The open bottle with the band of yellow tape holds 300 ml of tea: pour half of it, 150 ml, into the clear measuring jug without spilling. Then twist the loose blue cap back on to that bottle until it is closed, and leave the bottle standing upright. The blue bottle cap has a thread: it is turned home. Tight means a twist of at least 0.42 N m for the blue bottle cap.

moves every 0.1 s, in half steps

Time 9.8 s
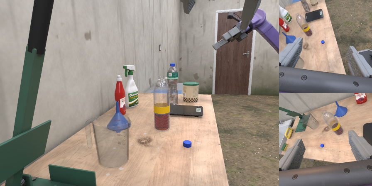C513 R587498483414546477496538593094e691533481 L532487345527551582580536451094e585476254

hold
L502506505499500502500
L503514513496498503500
L505530530491496504500
L508548547487492509500
L510568568480490512500
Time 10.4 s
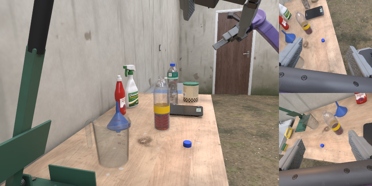C513 R587498483414546477496538593094e691533481 L533491349525554580580536451094e585475255

L512584582476488517500
L514594592473486518500
L514600597472484519500
L514602597472484519500e495452576
L514602597469484520500e495450589
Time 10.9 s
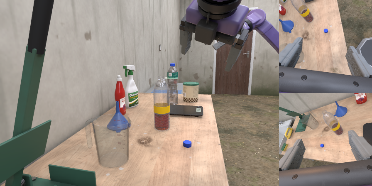C513 R587498483414546477496538593094e691533481 L536510367510570570580536452094e585466265

L516602596470486519500e495452607
L516602596469486516500e496454623
L514584579477490511500e488476599
L509552549e474506547
L505522521e460536495
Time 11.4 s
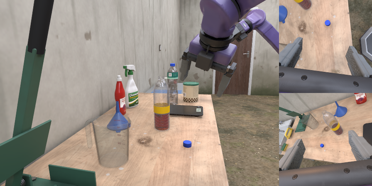C513 R587498484414546477496538593094e691533481 L538528385498583556580535451094e582460285

L501506503497498501500e452552467
Le448562460
Le447568462
L499500502500500500500e450574466
L500502504500500500462e453574474
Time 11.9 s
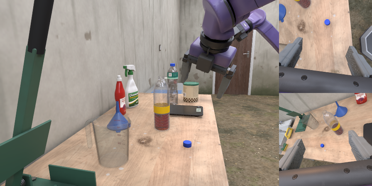C513 R587498483414546477496538593094e691533481 L539529385497583555580535452094e572472278

L503528526493496501500e460548518
L509558554481494502500e470514572
L516586580472492502500e480490620
L521596596469490504500e488486647
L522600599467490503500
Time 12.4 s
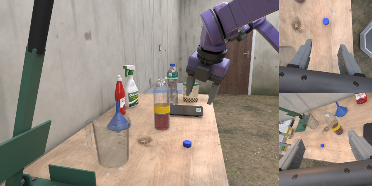C513 R587498483414546477496537593094e691533481 L540540395495589545582529451056e566476292

L521600596467490503500
L516602589468490502500
L508604582467490499500e512552657
L498610575466488496500e513578650
L489614566466488492500
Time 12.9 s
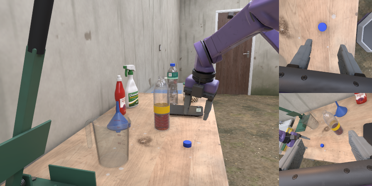C513 R587498483414546477496537593094e691533481 L543561413493597522586517451056e567483324

L482610554467490490500
L479600541471492490500e529628616
L483578529478494491500
L488556519483496494500
L493530510
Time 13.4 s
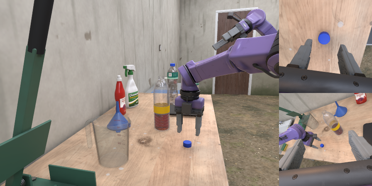C513 R587498483414546477496538593094e691533481 L539580422500600502589501455056e573506346

L497514505
hold
hold
hold
hold
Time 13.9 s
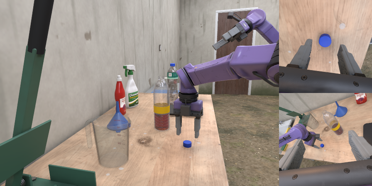C513 R587498483414546477496538593094e691533481 L539581422500600500589500455056e575510349

L500512500
L500526500501498498500
L500542500
L498550499
L498544499
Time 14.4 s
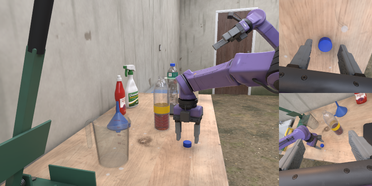C513 R587498483414546477496538593094e691533481 L539588422501600500590499456056e575513350

L500534500e499526502
Le498516499
L500508500
hold
L500500500500500500460
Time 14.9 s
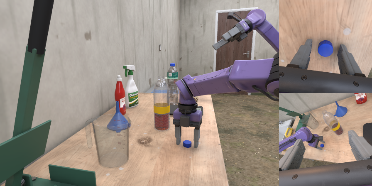C513 R587498483414546477496538593094e691533481 L538591423501600500590500456055e575517350

L500500500500500500460
L500500500500500500460
hold
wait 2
R495508497502500501500 L501490498
R485518495504500502500 L499476497
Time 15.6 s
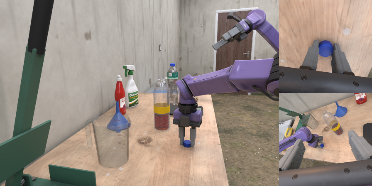C513 R586499483414546478496537593094e691533481 L539591423500600500590500456030e576517350

R470536489505500503500 L499454493503502504500
R456554485509500505500 L497434483504504506500e470428458
R441574479512500506500 L496414464507510513500e456396428
R430588475514502507500 L495398448512514517500e455378403
R422596472516502508500 L495390430516518522500e462366380
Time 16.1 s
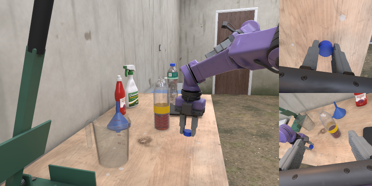C513 R576512480413545481495530595094e692535480 L538576417493600505587509451030e569501340

R419600470516502508500 L497388418520520526500e474370366
R419600470518500509500 L496388411522522527500
R419602470518500509500 L497388409521524529500
R418602472518500509500 L497388409521524529500e513412352
R418604472516502508500 L497388409521524529500e519432348
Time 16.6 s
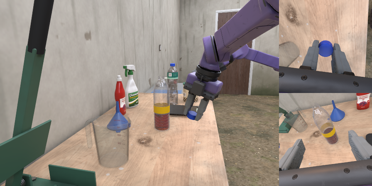C513 R559532474410541487494518598094e690534481 L537553399475594523574534442030e567477312

R417602474516502508500 L497388409521524529500e525450345
R418600472518502509500 L496390411521524529500e531468347
R428588474515502510500 L496408424517520524500
R441576479513500509500 L497428440513516518500
R449566485511500505500 L497444453511512514500
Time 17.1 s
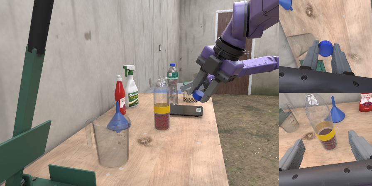C513 R544551469407537492495507600094e678521487 L537534384464585539557553438030e572470283

R451564486511500505500 L498454463507510513500
R449566481512498504500 L498460470506508510500
R454558476509498505500 L498472477505506507500
R461544480
R475528487503500504500
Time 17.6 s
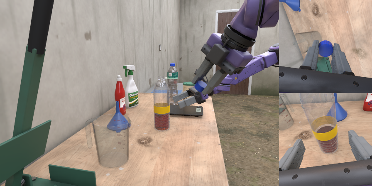C513 R535562466407535494494501600094e663513489 L536527379461581545551559438030e576471273

R487514495
hold
hold
hold
R498500499
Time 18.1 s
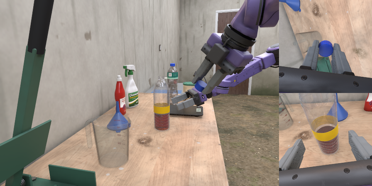C513 R534563466406534494494500600094e661513489 L536527379461581545551559438030e576471273

R489502499
R476508499
R453516499502500501500
R432526497
R415530495
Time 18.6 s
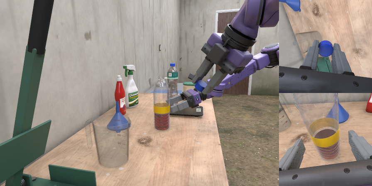C513 R526566466406534494494500600094e654514488 L536527379461581545551559438030e576471273

R413532494
R427526494
R448520496
R471510496
hold
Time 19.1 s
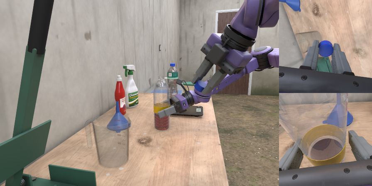C513 R513571465406534494494500600094e640517485 L536527379461581545551559438030e576471273

hold
R500500500500502500495
hold
R500500500500500500495
hold
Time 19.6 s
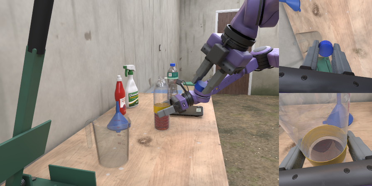C513 R513571465406534495494500600084e639517485 L536527379461581545551559438030e576471273

R500500500500500500495
hold
R500500500500500500495
hold
R500498500500500500495
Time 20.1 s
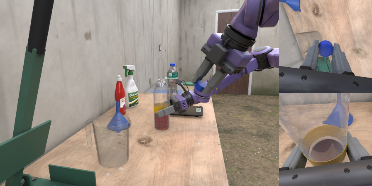C513 R513571465406534495494500600074e639517485 L536527379461581545551559438030e576471273

hold
hold
R500500500500500500495
hold
R500500500500500500495
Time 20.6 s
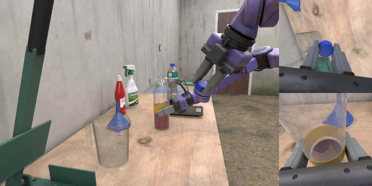C513 R513571465406534495494500600069e639517485 L536527379461581545551559438030e576471273

hold
R500500500502500501505
hold
hold
hold
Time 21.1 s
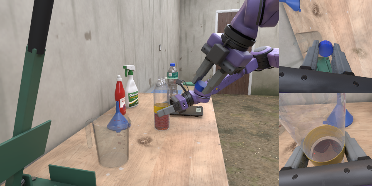C513 R513571465406534495494500600068e639517485 L536527379461581545551559438030e576471273

R501488503500500500505
R499476502502500501500
R495460497506502501500
R488450492513504500500
R480446487524506501500
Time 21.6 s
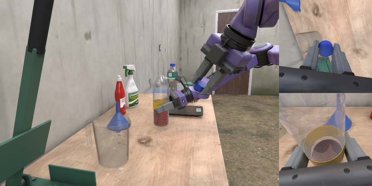C513 R512565464406534497496496600067e638513485 L536527379461581545551559438030e576471273

R472452484531508500500
R466464483540510500500
R461472480545510500500
R459478479547512499500
R459478479547512499500
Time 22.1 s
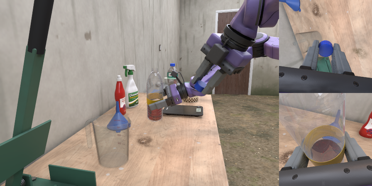C513 R505559461406533513502467594068e627502479 L536527379461581545551559438030e576471273

R460478477548512498500
R460478477548512498500
R460478477548512498500
R460478477547512495500
R460478477547512495500
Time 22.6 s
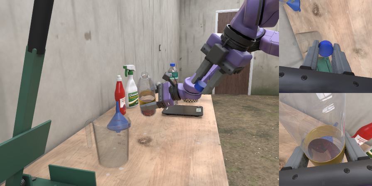C513 R496555457409527531508438578068e613495466 L536527379461581545551559438030e576471273

R459478475547512495500
R459478475548512493500
R461478476548512493500
R461478476547512490500
R461478476547512490500
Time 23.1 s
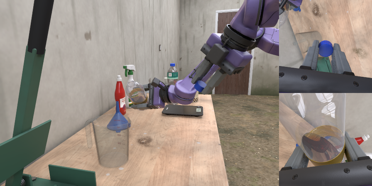C513 R488551452413518547510415552068e602492449 L536527379461581545551559438030e576471273

R461478476546512490500
R462478474546512490500
R464480477543510490500
R468480479539510490500
R477486484529508492500
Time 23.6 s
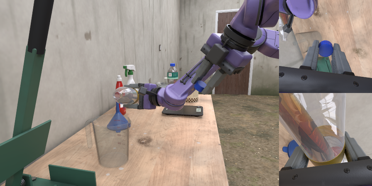C513 R480547448419508557506403523068e594497434 L536527379461581545551559438030e576471273

R484488487521504495500
hold
hold
hold
hold
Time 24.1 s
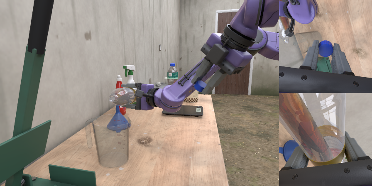C513 R478546446419506559505401517068e593499430 L536527379461581545551559438030e576471273

hold
hold
hold
hold
hold
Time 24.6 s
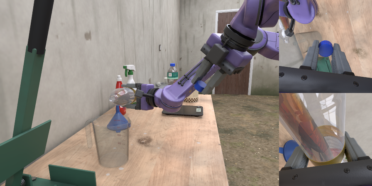C513 R478546446419506559505402517068e593499430 L536527379461581545551559438030e576471273

hold
hold
hold
hold
hold
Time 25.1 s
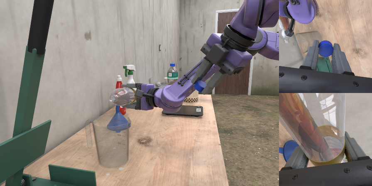C513 R478546447419506559505402517068e593499430 L536527379461581545551559438030e576471273

hold
hold
hold
hold
hold
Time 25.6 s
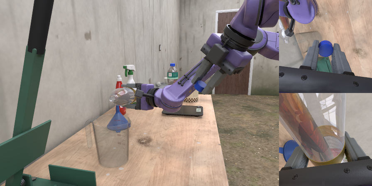C513 R478546447419506559505402517068e593499430 L536527379461581545551559438030e576471273

R503492499507502499500
R502484501515502497500
R502478501523502494500
R502476501526500493500
R502478501526500493500
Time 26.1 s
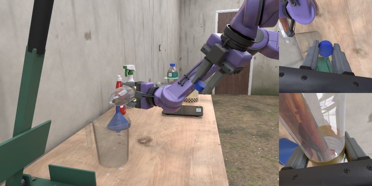C513 R479544447420501560502400505068e592498428 L536527379461581545551559438030e576471273

R503478499524500492500
R501480498523502494500
R501482498521502495500
R499486497515500497500
R501490498511500496500
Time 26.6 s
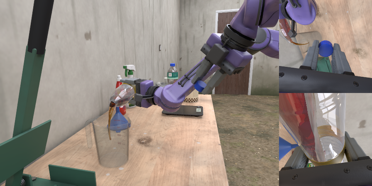C513 R478540447420496560498401490068e592497426 L536527379461581545551559438030e576471273

hold
hold
hold
hold
hold
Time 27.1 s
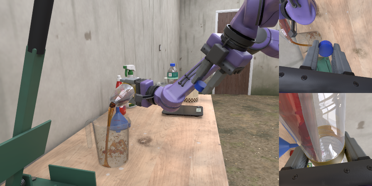C513 R479540447420495560497401488068e592497426 L536527379461581545551559438030e576471273

hold
hold
hold
hold
hold
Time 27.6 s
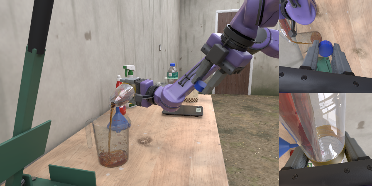C513 R479540447420495560497401488068e592497426 L536527379461581545551559438030e576471273

hold
hold
hold
hold
hold
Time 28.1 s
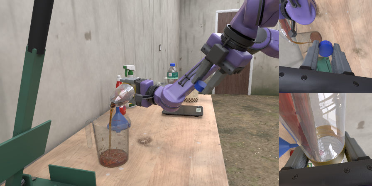C513 R479540447420495560497401488068e592497426 L536527379461581545551559438030e576471273

hold
hold
hold
hold
hold
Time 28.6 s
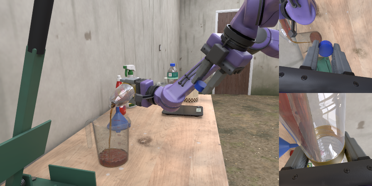C513 R479540447420495560497401488068e592497426 L536527379461581545551559438030e576471273

hold
hold
hold
hold
hold
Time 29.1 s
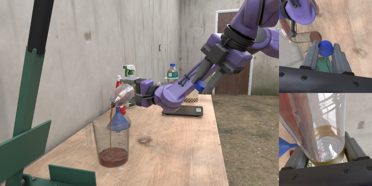C513 R479540447420495560497401488068e592497426 L536527379461581545551559438030e576471273

hold
hold
hold
R500502500496498500500
R500504500490498502500
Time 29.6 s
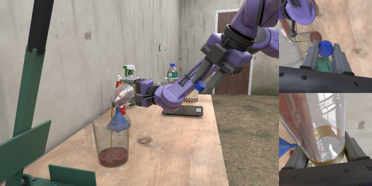C513 R479540447420496560497401489067e592497426 L536527379461581545551559438030e576471273

R500512500482498504500
R501518498474498507500
R502526496466498510500
R503528495460498513500
R510528489456496511500
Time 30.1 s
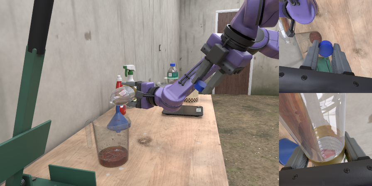C513 R479544446419503559503401510067e593498429 L536527379461581545551559438030e576471273

R518526482456494511500
R530522472454488510500
R538520465457486510500
R542514461457482510500
R546514458458482508500
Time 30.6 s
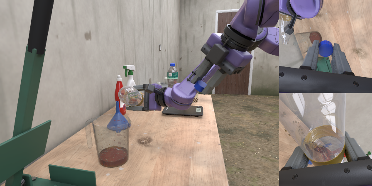C513 R485549440414515548507409541067e596493436 L536527379461581545551559438030e576471273

R547514456456480507500
R548514455456480507500
R549514456457480505500
R549514456458480503500
R549512456458480503500
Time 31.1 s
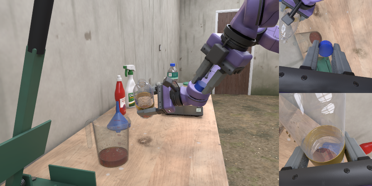C513 R495552431408524530503426567067e603489448 L536527379461581545551559438030e576471273

R550514454457480501500
R550514454457480501500
R550514454456480498500
R551514457456480498500
R550512454457480496500
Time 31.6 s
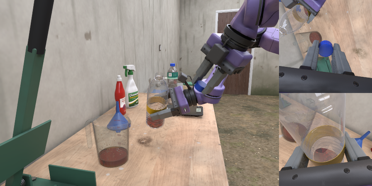C513 R505555422405530509492450586067e610491460 L536527379461581545551559438030e576471273

R552512455457480496500
R552512455456480493500
R552514455457480492500
R552512455457480492500
R554514456460480491500 L500498504496502498500
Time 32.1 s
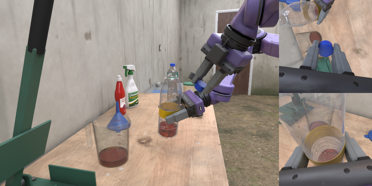C513 R516558412407534486478480595067e618497471 L536527379461581545551559438030e576471273

R554516456462482492500 L502494510493506496500
R557524455468484493500 L503488521486510493500
R557534455476488494500 L503484533479516489500e481496555
R553542457484492496500 L502478544471520485500e477496576
R547548465 L503474551467524481500
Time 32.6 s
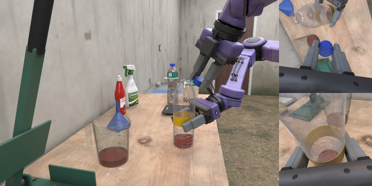C513 R527564403411534471469499595067e624506477 L536524384470588537548547426030e573470281

R536546473 L504472554465526480500
R525540481 L503470555463528479500
R514528489 L505468556465528480500
R507518495 L505468556465528480500
R503510499 L505472552465526480500
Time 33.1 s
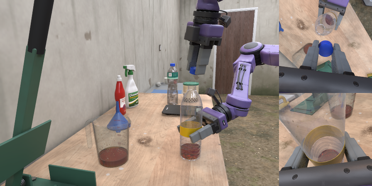C513 R531571400411534470468500595067e623512477 L537518395489598516538519409030e571470305

L502478548469524482500
L502494539473522486500
L501512530480516490500
L500530518488510494500
L498540508493504496500e493526523
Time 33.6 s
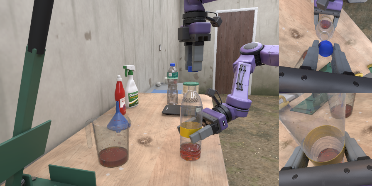C513 R531571401411534470468500595067e622512477 L537519402499600501527501404030e573475326

L499536502496502498500e488518505
L500528500
L500516500
hold
hold
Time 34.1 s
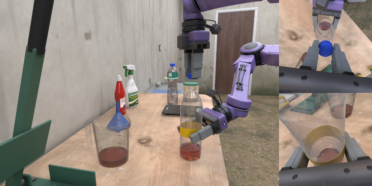C513 R531571400411534470468500595067e623512477 L537524402500600500526500404030e572478327

hold
hold
L500502500
L499506502
L497512501
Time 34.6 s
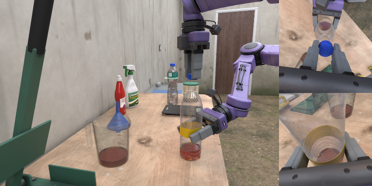C513 R531571400411534470468500595067e622512477 L537525402500600500526500404030e572478326

L497514501
L499514502
L500514500
L500514500
L500514500
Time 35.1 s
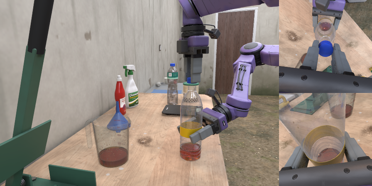C513 R531571400411534470468500595067e622512477 L537527402500600500526500404030e571478326

L500514500
L500514500
L500514500
L500514500
L500514500
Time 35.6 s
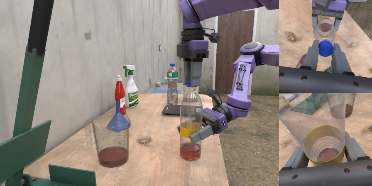C513 R531571400411534470468500595067e622512477 L537530403500600500526500404030e570479326

L500516500
L500512500
L500508500
hold
hold
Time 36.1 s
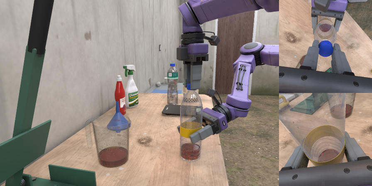C513 R531571400411534470468500595067e623512477 L537532403500600500526500404030e570480326

hold
L500500500501530498500
L500502500501564498500e486520493
L500502500501602498500
L500504500501626498500e475540492
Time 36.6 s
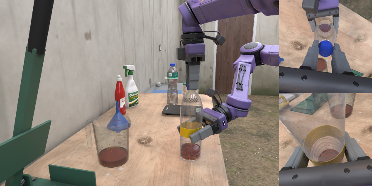C513 R531571401411534470468500595067e623512477 L537532403500600500491500400030e568482325

L500504500501642498500
L500504500501648498500e476546494
L500504500501650498500
L500504500501650498500e481544497
L502504501501650498500
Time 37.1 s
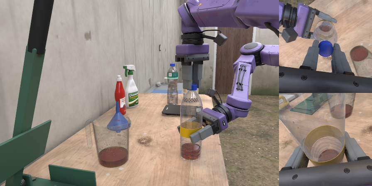C513 R531571401411534470468500595067e623512477 L537533403500600500410500457030e564490324

L503504499501650498500e484546501
L503504499501650498500
L503504499501650498500e487550504
L500504500501650498500
L502504501501650498500e492550512
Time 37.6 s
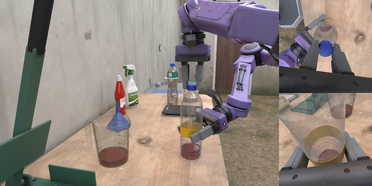C513 R531571401411534470468500595067e623512477 L537533403499600500417499556030e561498325

L502504501501650498500
L503504499499650497500
R498500499 L501504498499650497500e499524511
L501504498499648497500e501512503
L501504498501642498500e499502497
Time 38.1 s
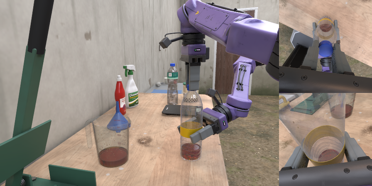C513 R531571400411534470468500595067e623512477 L537533403500600500507500600030e561505327

L503504499500632500500
L501504498500618500500e499500497
L500504500498602499500
L500504500498580499500
L500504500498562499500e502500501
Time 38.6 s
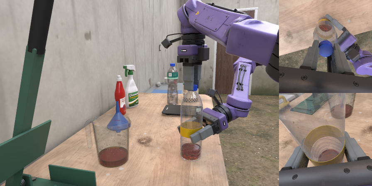C513 R531571400411534470468500595067e623512477 L537533403500600501573500569030e561505327

L501504498498550499500
L501504498498546499500
L501504498498546499500
L500504500498546499500e502498501
L500504500498546499500
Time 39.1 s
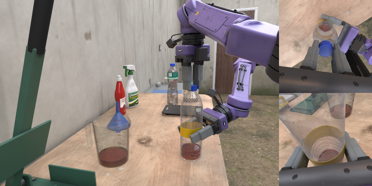C513 R531571401410534471470500595067e622512477 L537533403500600501590500543030e561506327

L501504498498544499500
L501504498500538500500
R500500500500500500500 L498500499500490500500e499500502
Le500498500
L499500502
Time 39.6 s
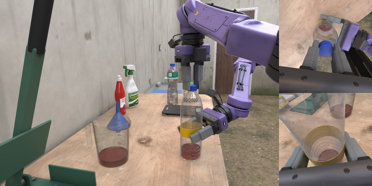C513 R531571400411534471469500595068e622512477 L536533402500600500593500537030e561506327

hold
hold
L500500500500502500500
L500500500500508500500
L500500500500512500500
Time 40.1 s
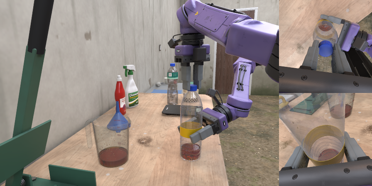C513 R531571401410534471470500595067e622512477 L537533403500600500593500536030e561505327

L500500500500512500500
L500500500500510500500
L500500500500508500500
L500500500500508500500
hold
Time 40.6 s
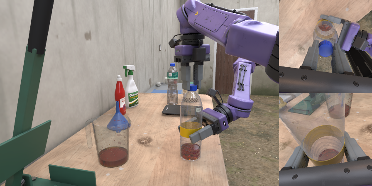C513 R531571401410534474472500596067e622512477 L536533403500600500595500533030e561506327

L501500498500508500500
hold
hold
hold
R500498500500500500500 L500500500500508500500
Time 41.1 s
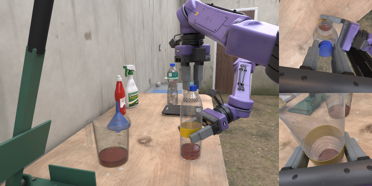C513 R531571401410534474472500596067e622512477 L537533402500600500595500532030e561506327

hold
hold
hold
R501500498500496500527 L503500499500500500531
hold
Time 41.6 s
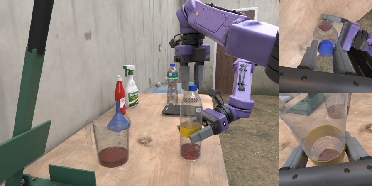C513 R531571401409534476474500597072e621512476 L536533403500600500595500530034e561506327

hold
L500500500500500500500
R502500501 L498498499
R508498502500496500500 L498490499
R519494503500494500500 L501478498e504476497
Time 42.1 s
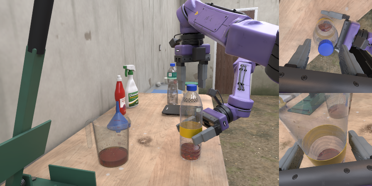C513 R532571401410534473472500596094e622512477 L536532402500600500595499531061e561506327

R534486508 L504464497502498501500e505464491
R549480514 L508454493505494503500
R564476519 L514450485509490505500
R571474520 L522452475513484509500
R569474519 L528460467519478512500
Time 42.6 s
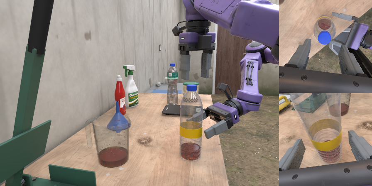C513 R541567404410534472470500595094e631510482 L538524401498600505594500535061e560499322

R559478516 L532468460522474514500
R543484513 L536474456524472514500
R528490507 L536480456524472514500e484506413
R513494505 L532484458521474511500e489508425
L526488466518478509500
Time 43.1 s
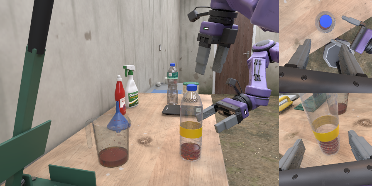C513 R550564406410534472470500595094e641510486 L546519392484597520584502554061e556499305

L519490476512484506500
L514494485509490505500
hold
hold
hold
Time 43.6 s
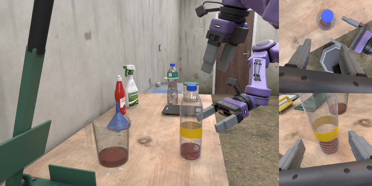C513 R550564407410534472470500595094e642510486 L548518389480595524581502559061e556499299

hold
hold
hold
hold
hold
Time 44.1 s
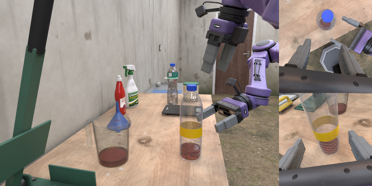C513 R550564407410534472470500595094e642510486 L548518389480595524581502559061e556499299

hold
hold
hold
hold
hold
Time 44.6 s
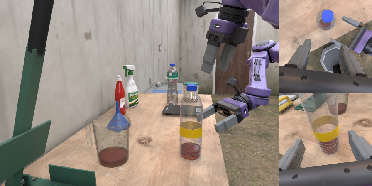C513 R550564407410534472470500595094e642510486 L548518389480595524581502558061e556499299

hold
hold
hold
hold
hold
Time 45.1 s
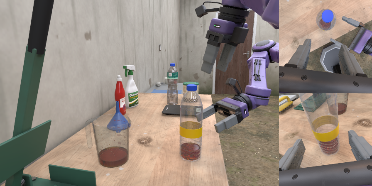C513 R550564407410534472470500595094e642510486 L548518389480595524581502558061e556499299

done
